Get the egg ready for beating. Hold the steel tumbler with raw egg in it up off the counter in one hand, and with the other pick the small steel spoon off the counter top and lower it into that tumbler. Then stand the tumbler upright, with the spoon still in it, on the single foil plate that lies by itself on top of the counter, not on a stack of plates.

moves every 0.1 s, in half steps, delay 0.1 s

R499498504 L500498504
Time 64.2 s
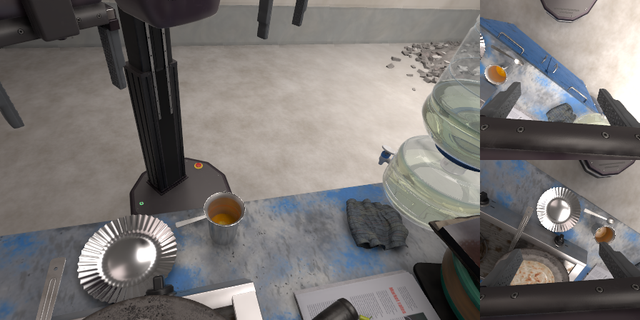C544 R454549323500600500566500575110e401473377 L524551401500600500566500575110e542478474

R499504504 L500504504
R500518504e506520496 L499520504e498520495
R500534504e508536496 L499536504e498538495
R499542502e508544496 L500544504e500546496
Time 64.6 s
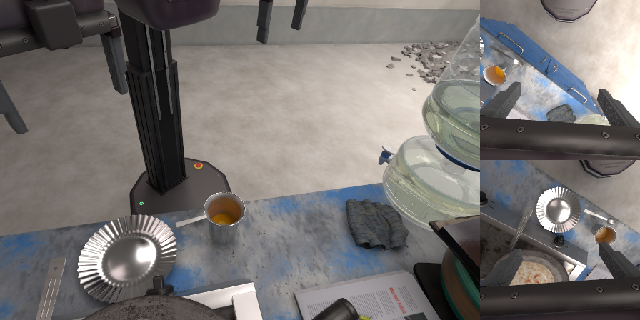C544 R454551323500600500566500575110e401475377 L524553402500600500566500575110e542480474

R499542502e506542496 L501542503e500544496
R500536504e507540498 L499536504e497540497
R500520504e508528501 L499522504e493530497
R499504504
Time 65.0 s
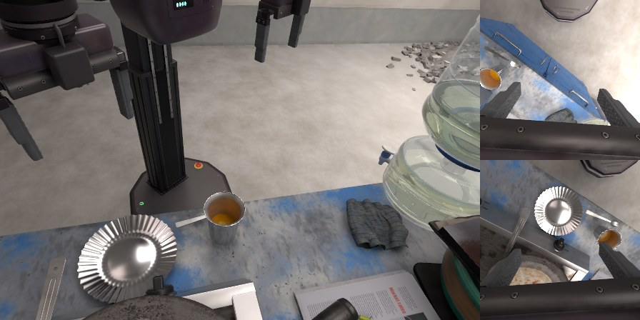C544 R454561323500600500566500575110e401484377 L524563401500600500566500575110e542489474

hold
hold
hold
hold
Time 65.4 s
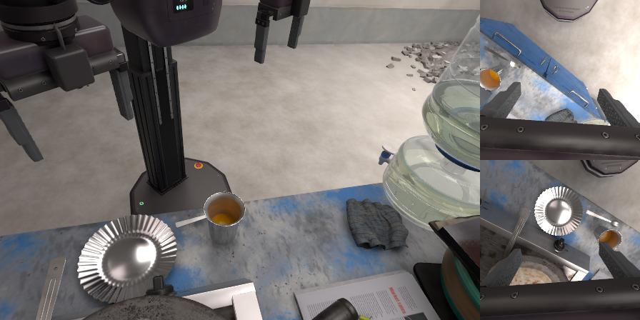C544 R454562323500600500566500575110e401486377 L524563402500600500566500575110e541491474

R502514507500492496500e494502500 L496512494492524499490e502496507
R502530511498482493500e482506502 L490526486484550498500
R503542516498476489500e469518497 L486536480477570493500
R504552517497470486500 L485544473475584488500
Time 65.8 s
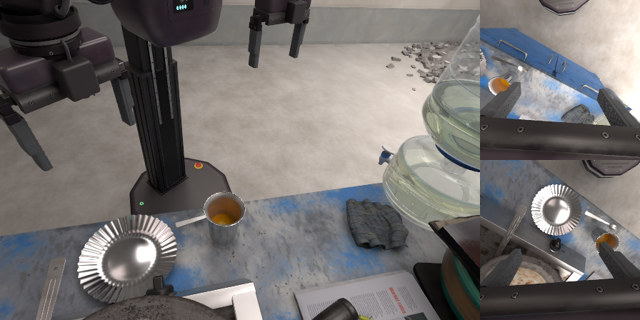C544 R454567324504600500559498581110e399486378 L523567399501600492583504556110e543490476

R504558517497468484500 L482548468472590483500
R507558515497468484500e456550481 L480550467469590480500
R508558518496468483500e460554483 L482550468469588474500
R506558519495468485500 L484548468470586467500e504508500
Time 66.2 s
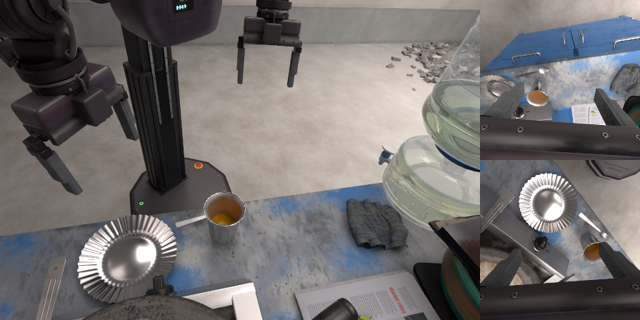C544 R456580327516599500537494593110e388495375 L519578391502595470599496491100e547494479

R506556519497468486500 L482546470471584463500e499506491
R506556519497468484500 L482546470471584459500e497508484
R506556519497468484500 L482548468471580453500e494510476
R504556518497468484500 L482548468470578448500e488512470
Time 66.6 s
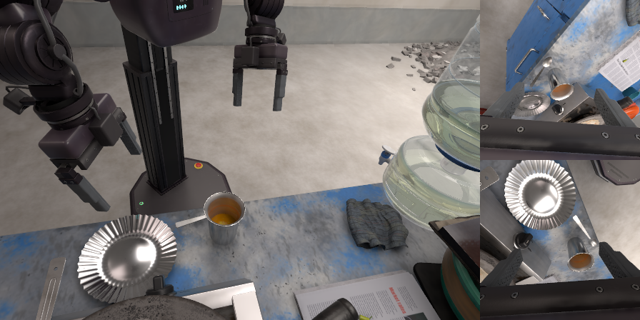C544 R457593330527596503512493599110e381505373 L515589384502586449569461439100e548495478

R504556518497468486500 L482546470472574444500e482512463
R504556518497470486500 L483546470471570440500e476512457
R503556520497470484500 L483546470471566436500e465516446
R505558521497468484460 L482544470472564432500e485540449
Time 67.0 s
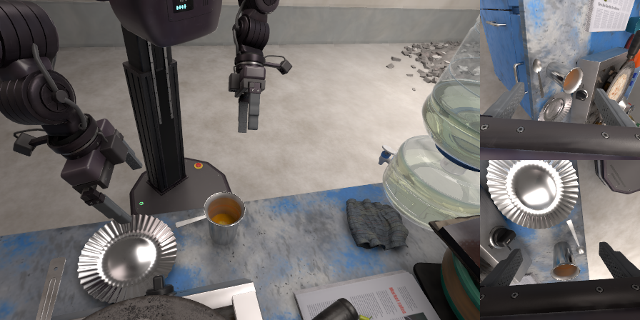C544 R458606334536593509488495599110e378512372 L511600376503571430505430429100e544497470

R511568521497470486460 L482544470472560427500e512572457
R519576522496474488460 L485544471471554429500e501566458
R521562519496484492500 L490534481479538443500e488544463
R516540515500492496460 L492518488486524458500e490532475
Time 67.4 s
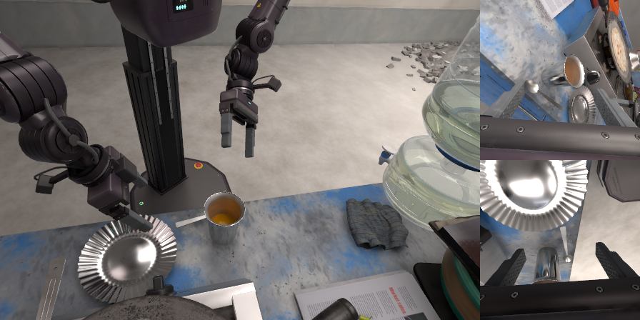C544 R462622338543589516466499594093e378522369 L507610369503554416442432455100e542508460

R509528510e506538489 L490514492489518468500e496532482
R508530512498498499500e525492484 L492516493490518470500e494534481
R515530512498498499500e537472480 L495514492490516470500e491530479
R517528513e536484479 L493518489487518465500e487536478
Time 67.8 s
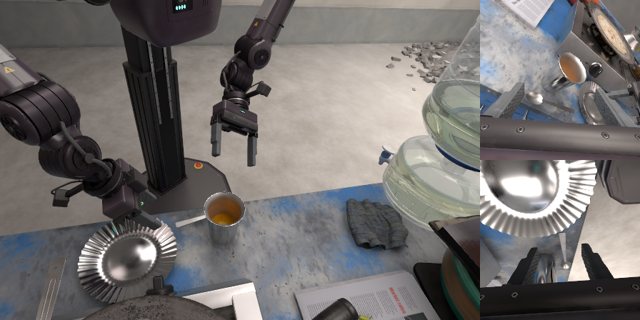C544 R465629339543589517463500593060e380527366 L505613367503546411421447470100e541515456

R514526509 L490524486485520456500e479546471
R512524509 L487526484484520451500e489560477
R509520510 L485528484482520451500e515590493
R505510508 L487536482480518450500e529626509
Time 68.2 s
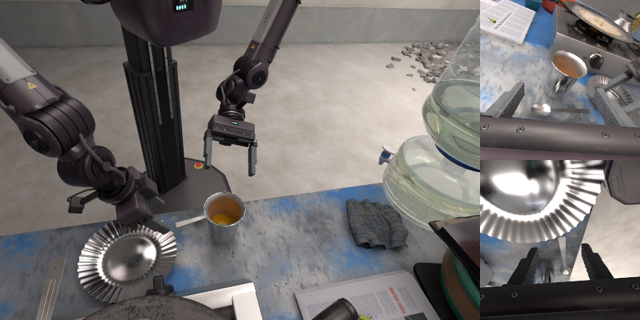C544 R468636341543588517463500593060e386525362 L503619363503535406404474487100e538524450

L492542482479514454500e518636515
L493542485485508471500e501612513
L496538488492504488500e491578507
L496522494e491544501
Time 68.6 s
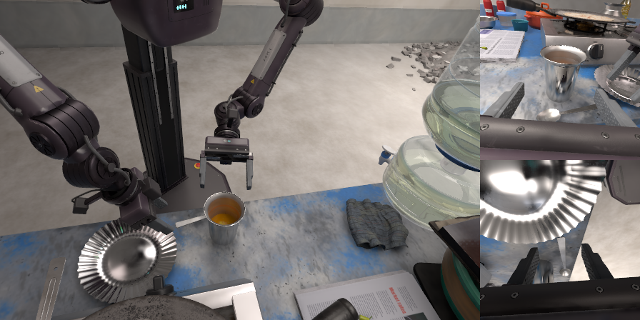C544 R469636341543588517463500593060e388525361 L501628358504522403400500496100e541550453

L498506499498500499500e496516500
Le498506499
hold
L500498504
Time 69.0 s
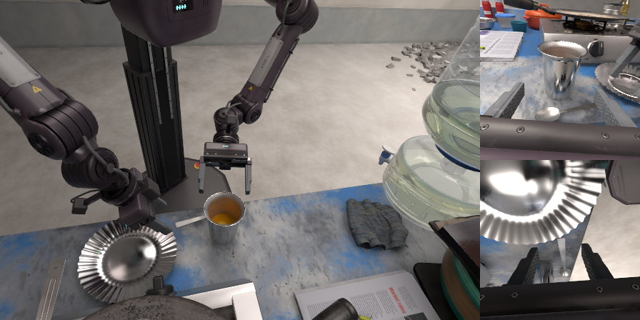C544 R469636341544588517463500593060e388526361 L501630358503521402400500497100e540555453

hold
R499496504
R498494506
hold
hold
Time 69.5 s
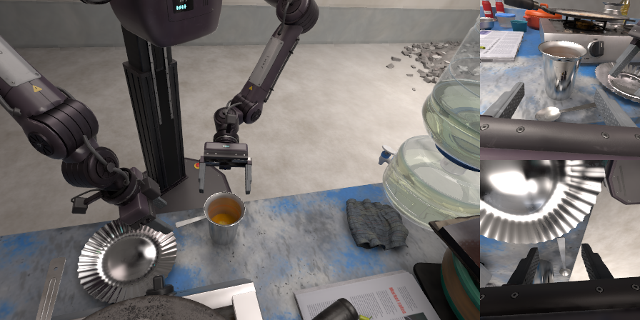C544 R469636341544588517463500593060e387526361 L501630358503521402400500497100e540555453

hold
L500506483e498524506
L499516463e492544510
L501518451499502502500e486556510
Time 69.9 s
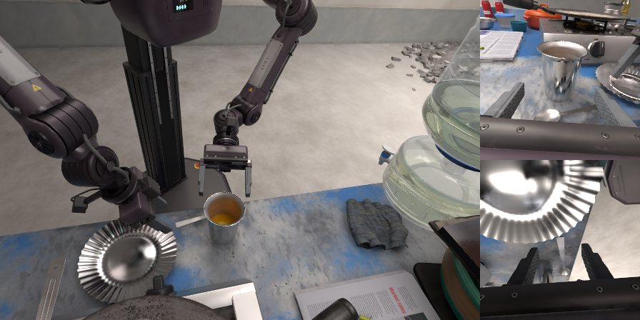C544 R469636342544588517463500593060e387526361 L501631355504521402400500496100e540557454

L500516442e479558509
L501514441e471558508
L500512442500500500460e463554503
L503508452500500500460e460546498
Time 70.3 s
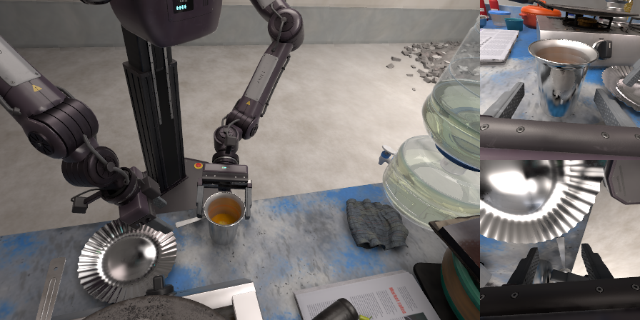C544 R469636341543588517463500593060e387526361 L501635341503521402400499497100e536569456

L501506464500500500460e464534499
L501502481e475520497
hold
L499496502500500500474
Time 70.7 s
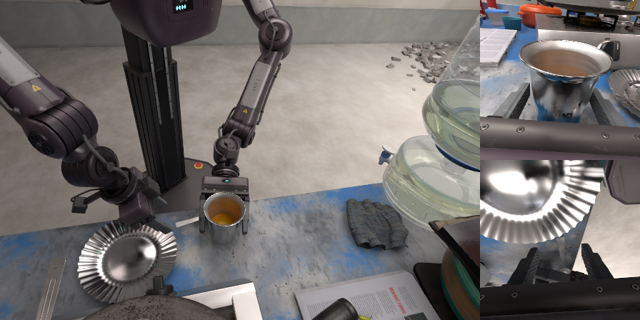C544 R469636341544588517463500593060e387526361 L502637334503521402400500497077e529576456

hold
hold
hold
hold
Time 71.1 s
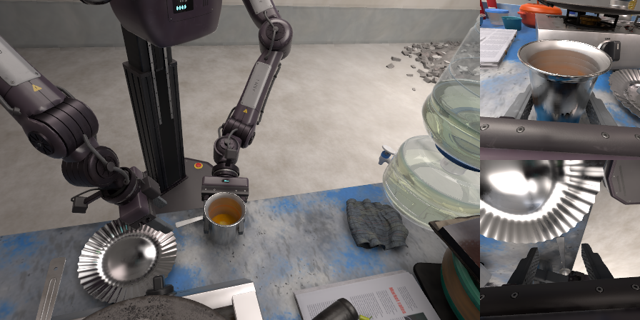C544 R469636341543588517463500593060e387526361 L502637334503521402400499497066e529576456

L499494504498500499490
L499476504e507496503
R500498504500500500470 L502456505e526490510
R512502509 L519438507e544474514
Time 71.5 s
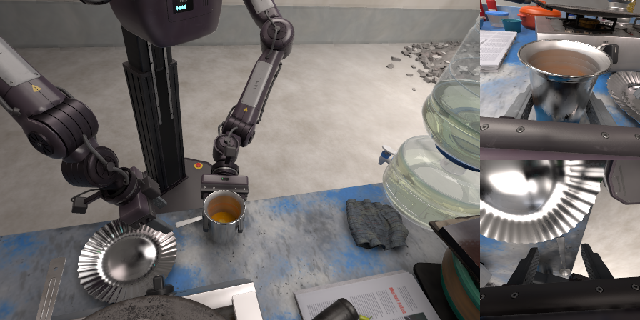C544 R469636341544588517463500593060e387526361 L501634334503521402400500497066e530575456

R529508513 L534430511
R544514519 L556440515
R550522521501498498500 L570460520
R536524518 L560476516
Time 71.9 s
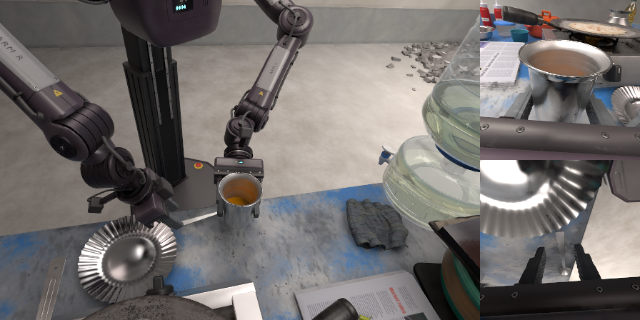C544 R474638344543588517463500593040e394525359 L509622336503521402400500497066e542568460

R517524511 L540484513
R504514506 L518490509
hold
hold
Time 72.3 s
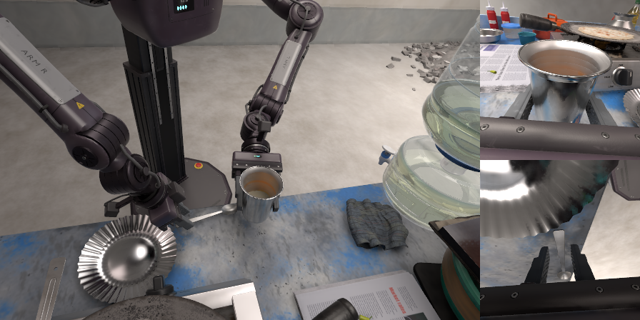C544 R480644346544588518462500593030e401526356 L519619338503521402400500497066e548565464

L501498503
R499498502
R499502502499502502500
R500508504e524496494
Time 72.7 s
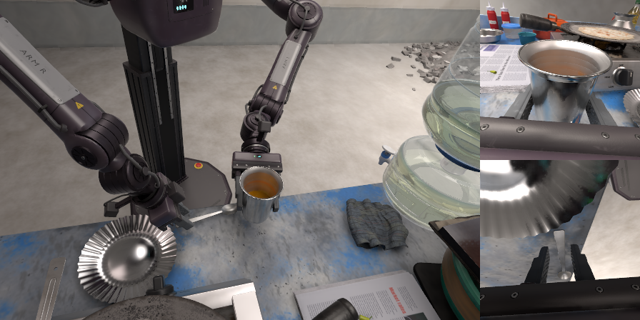C544 R480644346544588518463500593030e401526356 L519619338503521402400500497066e548565464

R500510504e528496493
R499510502e521496495
R497506501
hold
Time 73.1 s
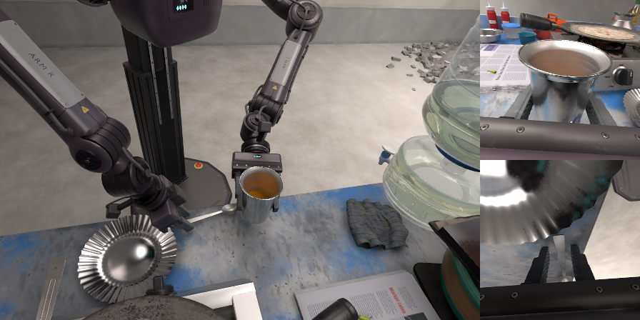C544 R480646346544588517463500593030e405525355 L519619338503521402400500497066e548565464

hold
R499502502499502502478
hold
hold
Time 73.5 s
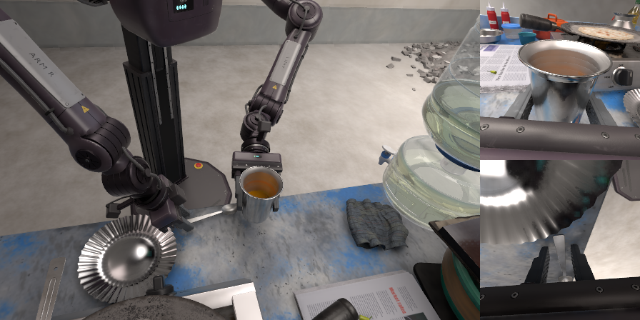C544 R480646346543588517464500593030e405525355 L519619338503520402400500497066e548565464

hold
hold
R499502504
hold
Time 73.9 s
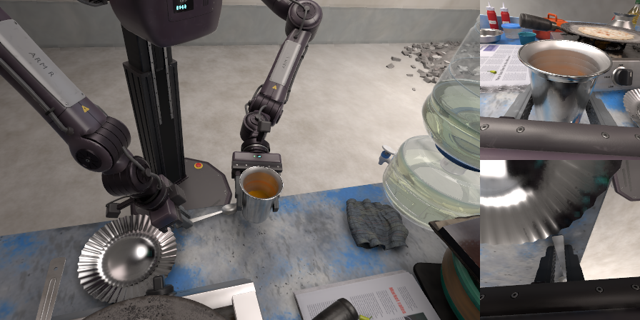C544 R480646346543589517464500593013e405525355 L519619338503521402400500497066e548565464

hold
R497472503
R488442498
R458434482500498500500
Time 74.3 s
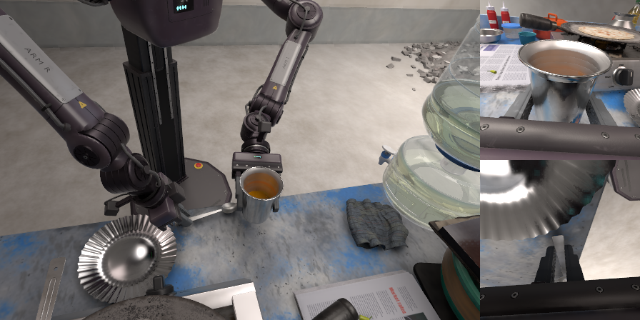C544 R480642346543589517464500593013e403524356 L519619338503521402400500497066e548565464

R429442467497496501500
R430440452494488504500e461472524
R449434442490480509500e506450513
R476430440488474515500
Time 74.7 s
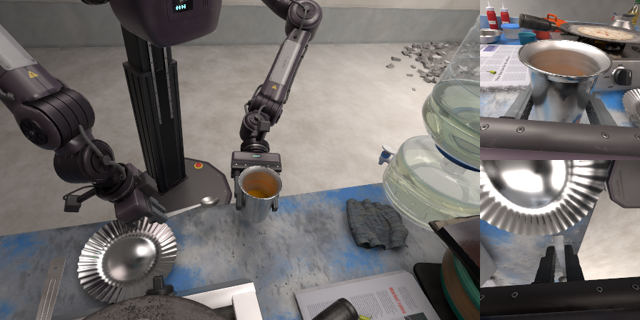C544 R467629337541590517458502591013e390519362 L518619338503520402400500497066e548565464

R498430444485470516500
R508432445484468515500
R506432445484468515500
R506430445484468515500
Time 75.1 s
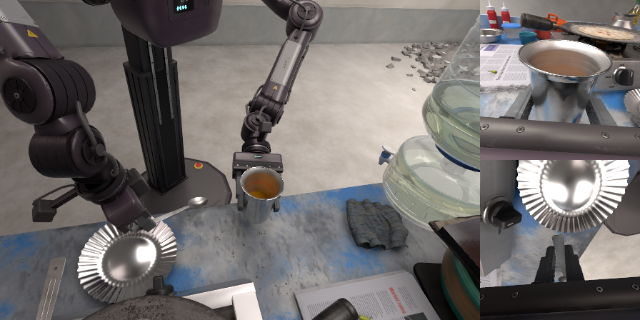C544 R466614323526595514439505579013e400506363 L519619338503521402400500497066e548565464

R506432445484470515500 L493496502500502500500
R508432445484470513500e566474506 L476498495504506500500
R510432446484468513500e558490500 L456500486509510499500
R508432445484468515500e555498497 L434502477511514498500
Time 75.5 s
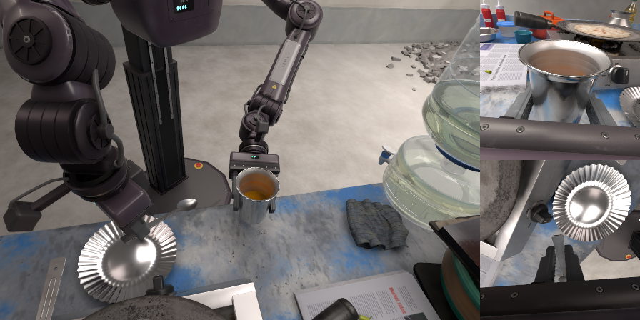C544 R468600311513599507421506561013e414496365 L515619337500523403400500500066e548564463

R505436446484470515500e557502496 L421504472514518497500
R506446455487476512500e552504498 L415504470514520497500
R505460470491482507500e543504499 L418504473514520497500
R503476486494490504500e527506497 L417504475514520497500
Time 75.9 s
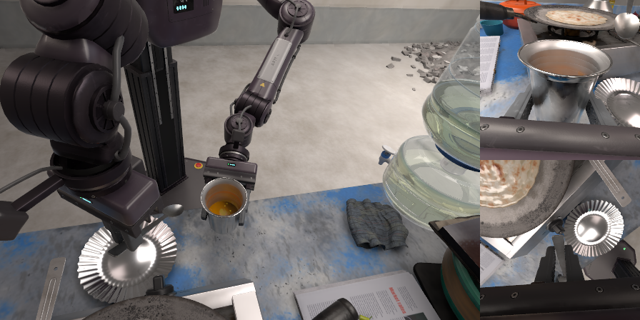C544 R469588299503600499410503543013e424495365 L498621330487533406401501514066e541562456

Re517506496 L419502476514518497500
L433502479511516498500
L452500486510512497500
L476498495
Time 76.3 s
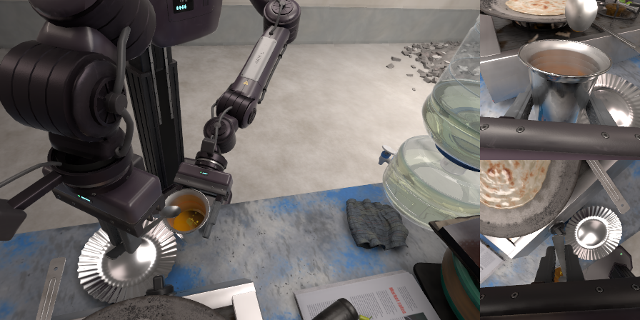C544 R469586298501600497409503540013e427495365 L482623324476542413404502527066e530561448

hold
L502496505
hold
hold
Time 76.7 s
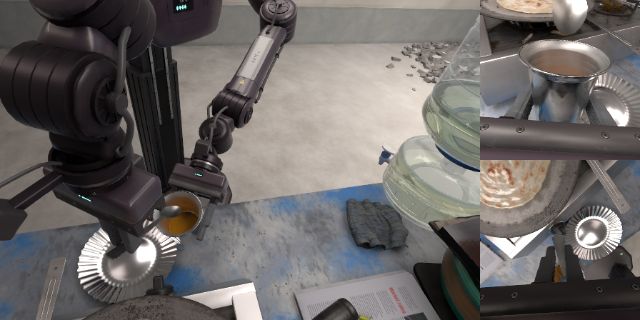C544 R470586298501600497409503540013e427495365 L481623324475544413404502528066e527560447

hold
R497500503 L498496506
L498494506
R498498506
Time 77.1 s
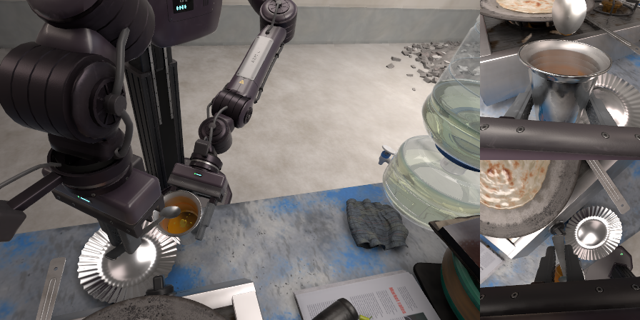C544 R469586298501600497409503541013e426495365 L480623324475544414404502528066e527560447

hold
hold
R499498504
R501504509497500501500
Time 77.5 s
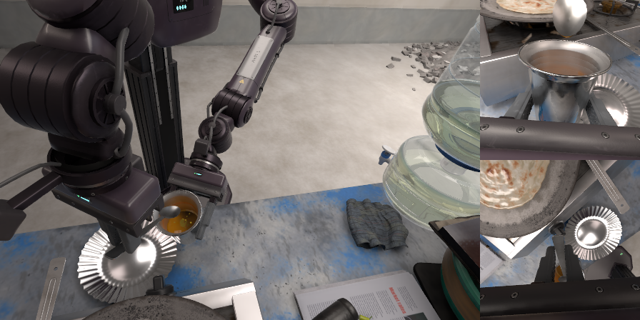C544 R469586298501600497409503540013e426495365 L480622324475544413404502528066e528560447

R505514521492500505500e494510493
R511524534484498509500e484512492
R515532544477498511500e480514490
R518534549474498512500e485520488
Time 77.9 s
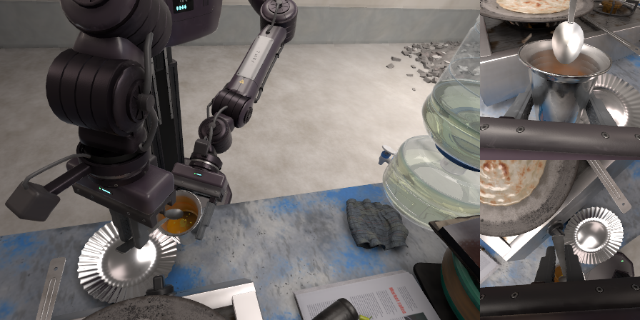C544 R471591302497599488408502540013e423496365 L480622324475544413404502528066e528560447

R517534545477498511500e495526485
R514532537480498507500e506524485
R510530531483500506500e516514491
R509526527485500505500
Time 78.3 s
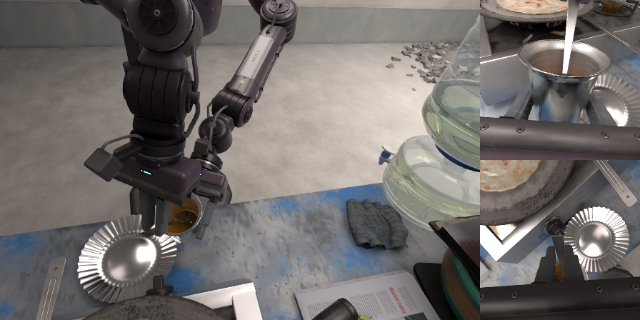C544 R474598311490595471408502538013e420500362 L480622324475544413404502528066e528560447

R507524526488500504500
R506516519492500504540
R502506511497500503540
R500500504498500499540
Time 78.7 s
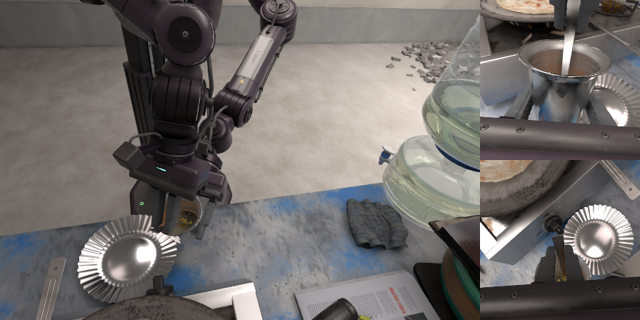C544 R476603315487592464408502538013e424501362 L480622324475544413404502528066e528560447

R499498502500500500540
R499496502500500500540
R499496504500500500540
R499498504500500500540
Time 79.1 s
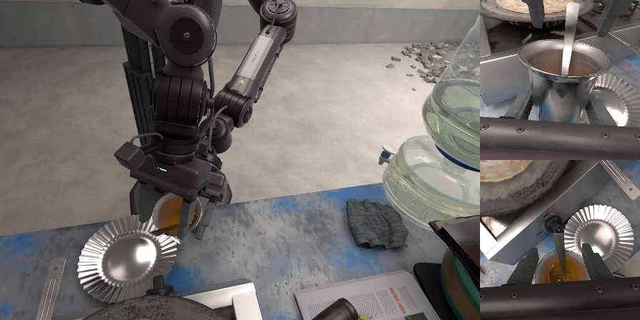C544 R476603315487592464408502538069e425501362 L480622324475544414404502528066e528560447

R499498504500500500530
hold
hold
hold
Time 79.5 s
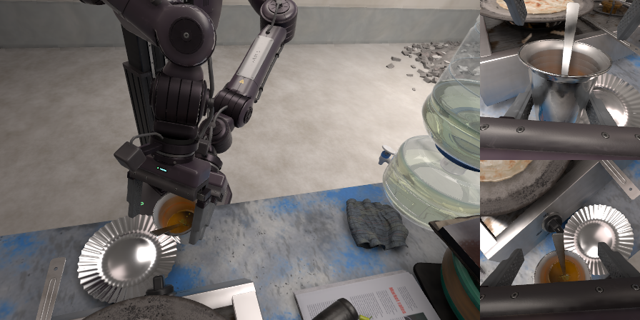C544 R476603315487592464408502538106e425501362 L480622324475544413404502528066e528560447

hold
hold
hold
R503496503
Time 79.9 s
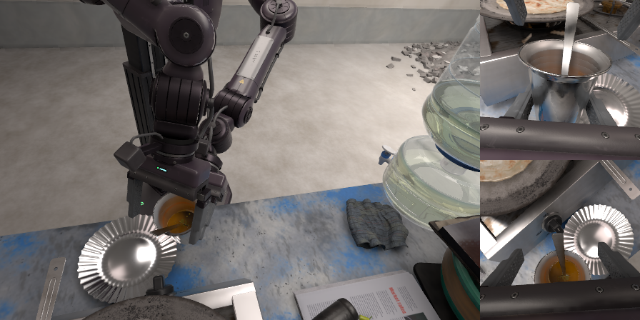C544 R476603315487592464408502538106e425501362 L480622324475544413404502528066e528560447

hold
hold
hold
R505504521504500500500 L500494506492500504500
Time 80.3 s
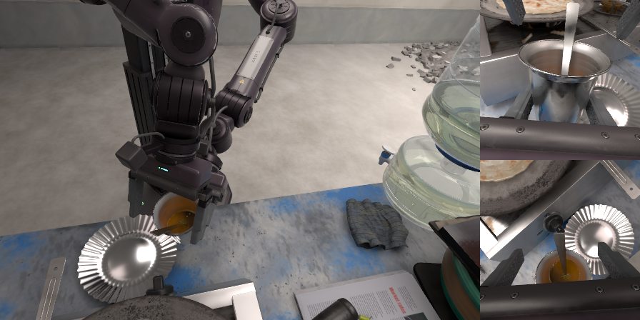C544 R476603315487592464408502538106e425501362 L480622324475544413404502528066e528560447

R513510539510498497500 L501492509487500506500
R520514555512498496500 L503490510485500505500
R522518562515498495500 L503488510483500506500
R518516554514498497500 L501490509483502506500
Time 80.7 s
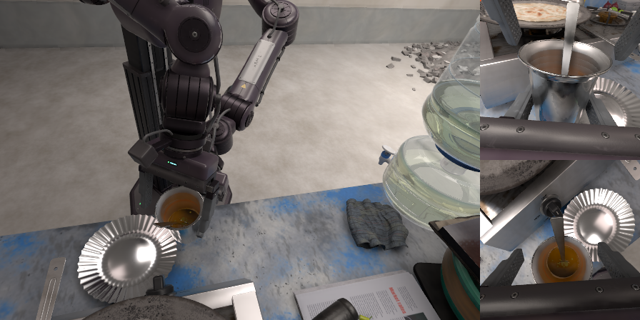C544 R480606324489595471407501537106e425501362 L481621325474535410404501528066e529562449

R513510539511498498473 L501490509483502506500
R509504521 L502490507485500505500
L504492508488500504500
R499498504 L502492507492500504500
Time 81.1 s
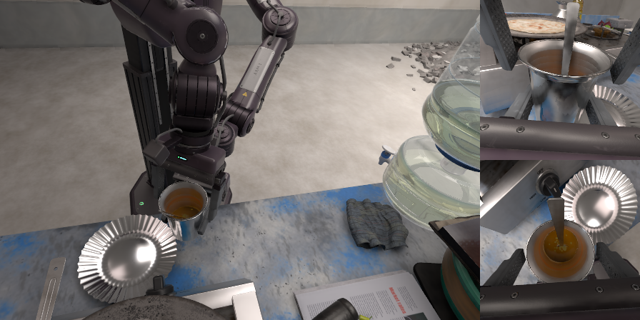C544 R482608330491597477407500536095e426502361 L481620326472523407404500529066e530567451

L500494504
L499494504497500501500
hold
hold
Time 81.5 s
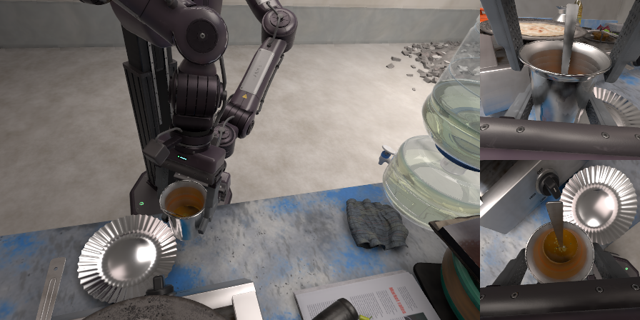C544 R482608330491597477407500536086e426502361 L481619326472521406404500529066e530568451

R499498502500500500490 L500496504
hold
hold
L500498504500500500524
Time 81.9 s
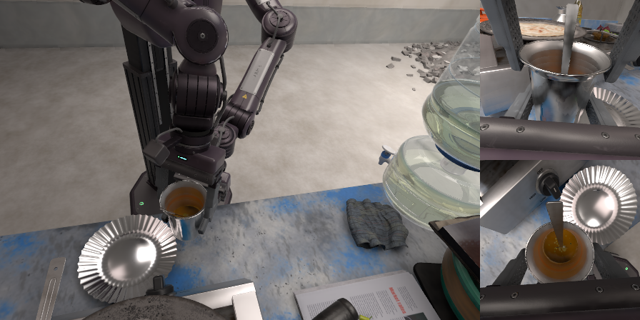C544 R482608330491597477407500536086e426502361 L481619326472521406404500529066e530568451

hold
hold
L500496504
hold
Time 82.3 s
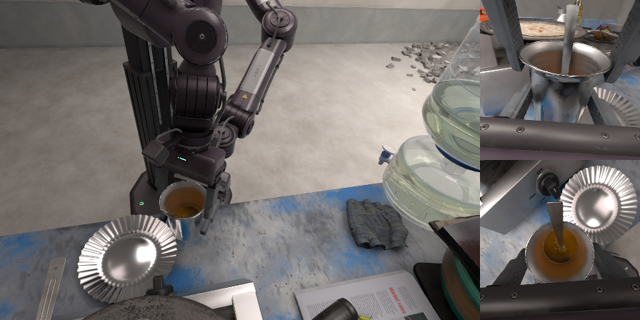C544 R482609330491597477407500536086e426502361 L481619326472521406404500529082e530568451

hold
R496496494 L503496516
R488496474 L509492533
R470500465 L513488550
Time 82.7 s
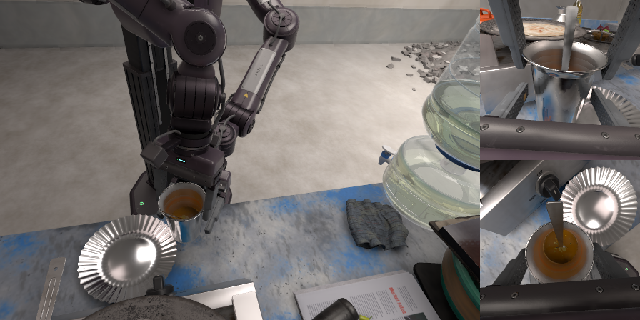C544 R481609328491597477407500536086e426502361 L482619328472521406404499528090e531568452

R445504469 L516484559
R423506477 L514484559
R412508490 L511486551
R413514499e423524499 L508492535
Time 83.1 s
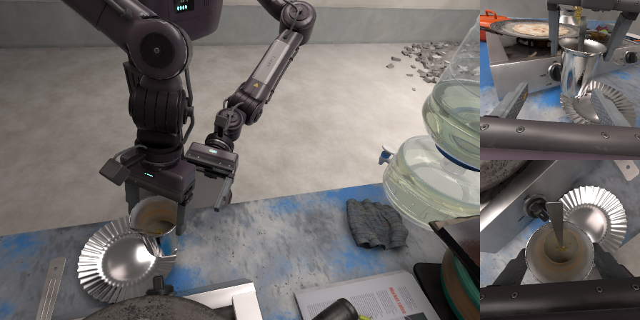C544 R469610321491597477407500536086e417504360 L485616340472521406404499528090e542564458

R416518502e426528502 L504494517
R437524502 L500498504
R467532503
R490526503
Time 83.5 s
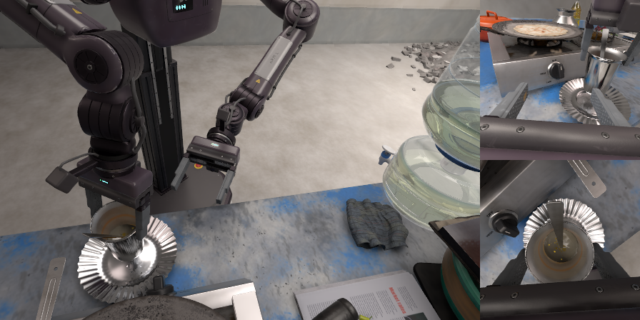C544 R453616321491597477407500536086e400509361 L486615342472521406404500528090e545563461

R499510504
hold
hold
hold
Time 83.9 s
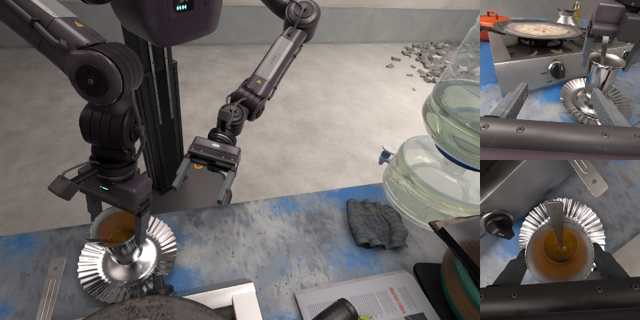C544 R452619321491597477407500536086e401510360 L486615342472521406404499528090e545563461

hold
R501510503 L501498503
R501522503
R499520504
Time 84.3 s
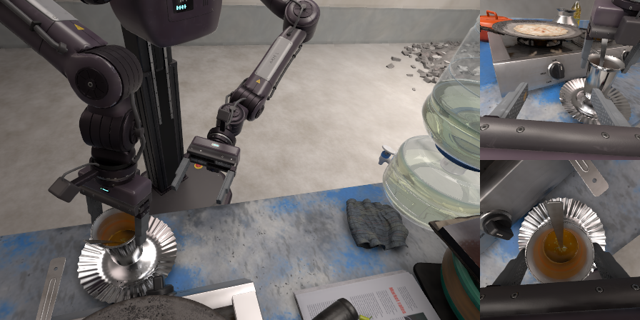C544 R452621321491597477407500536086e401511360 L486615342472521406404499529090e545563461

R499514504
R499512504
R500508504500500500520
R500502504
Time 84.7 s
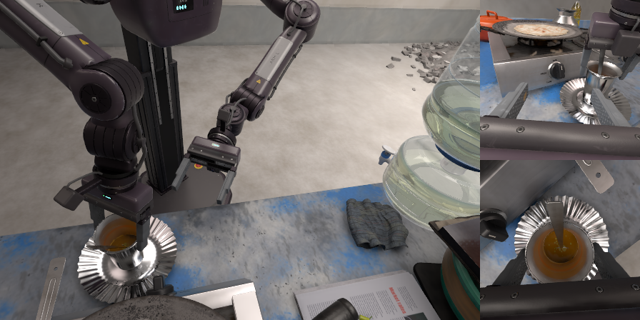C544 R452625321491597477407500536086e403512359 L486615342472521406404499529090e545563461

hold
hold
hold
hold
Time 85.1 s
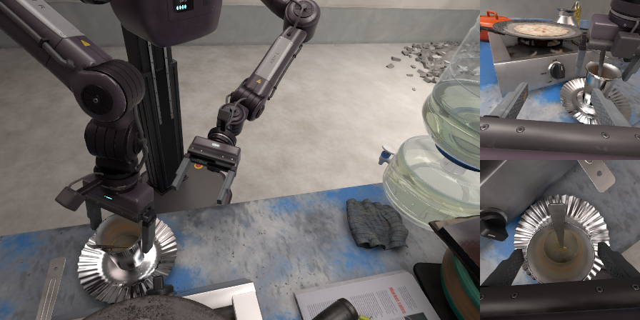C544 R452625321491597477407500536106e403512359 L486615342472521406404500529090e545563461

hold
R499498502
hold
L499498504
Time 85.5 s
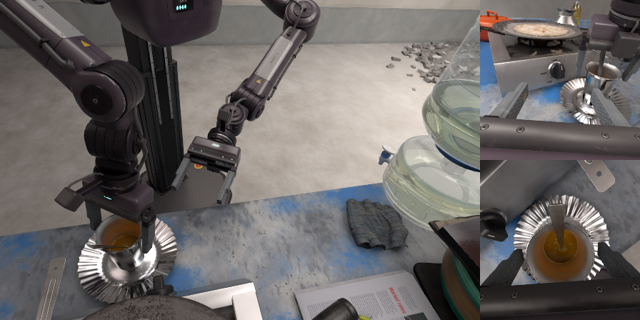C544 R452625321491597477407500536106e403513359 L486615342472521406404499529090e545563461

hold
R499494504
R501472509
R505446515
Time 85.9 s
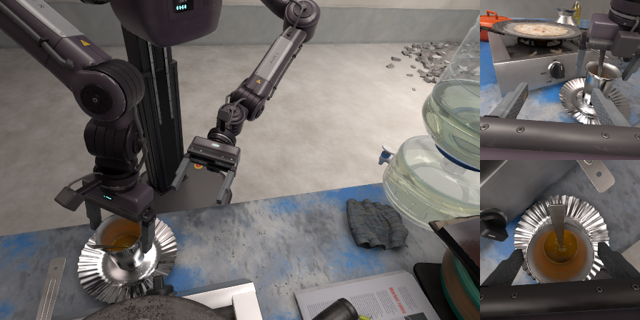C544 R452624321491597477407500536106e403512359 L486616342472521406404499529090e545563461

R507422522
R508410524
R507420522
R504442517500500500500
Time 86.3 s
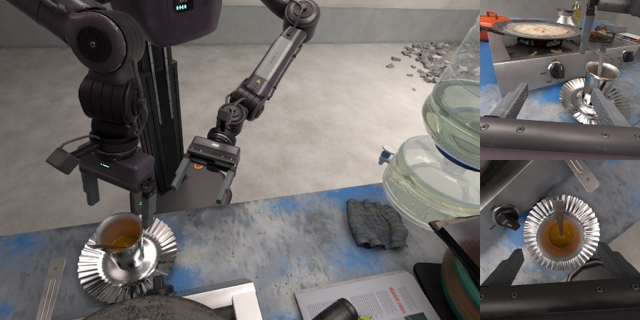C544 R454608325491597477407500536106e398507363 L486615343472521406404500529090e545563461

R501470509
hold
hold
hold
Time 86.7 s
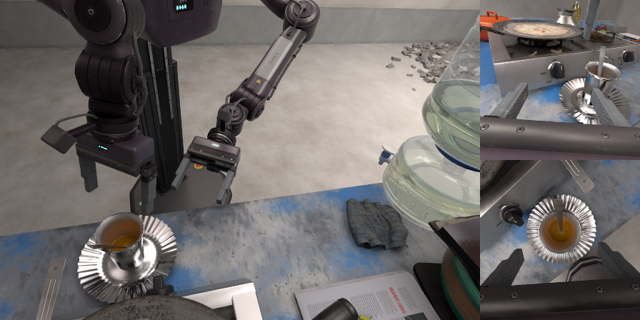C544 R454602327491597477407500536106e396505365 L486615342472521406404499529090e545563461

hold
hold
hold
hold
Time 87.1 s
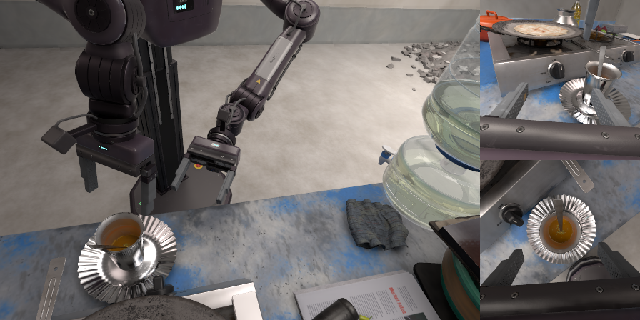C544 R454602327491597477407500536106e396505365 L486615342472521406404499529090e545563461

hold
hold
hold
hold
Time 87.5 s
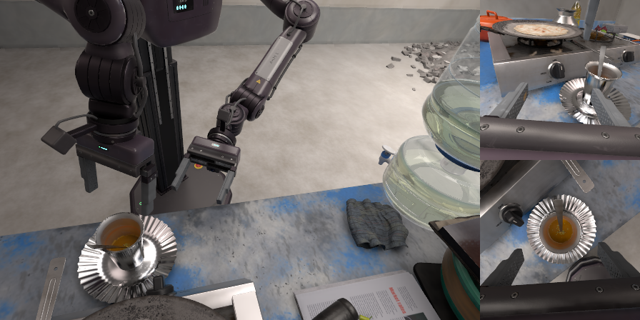C544 R454602327491597477407500536106e397505365 L486615342472521406404499529090e545563461

hold
hold
hold
hold
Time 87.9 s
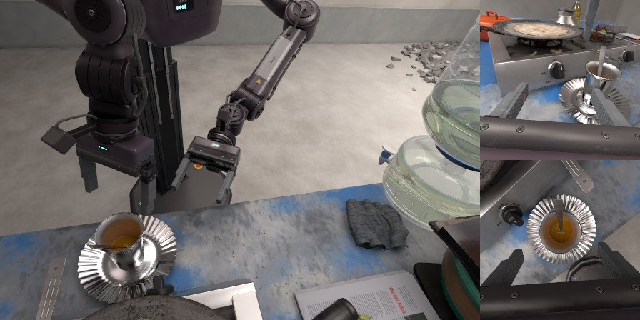C544 R454602327491597477407500536106e397505365 L486615342472521406404499529090e545563461

hold
hold
hold
hold
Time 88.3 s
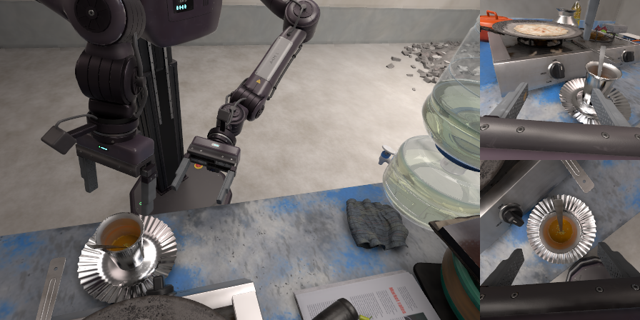C544 R454602327491597477407500536106e397505365 L486615342472521406404499529090e545563461

done
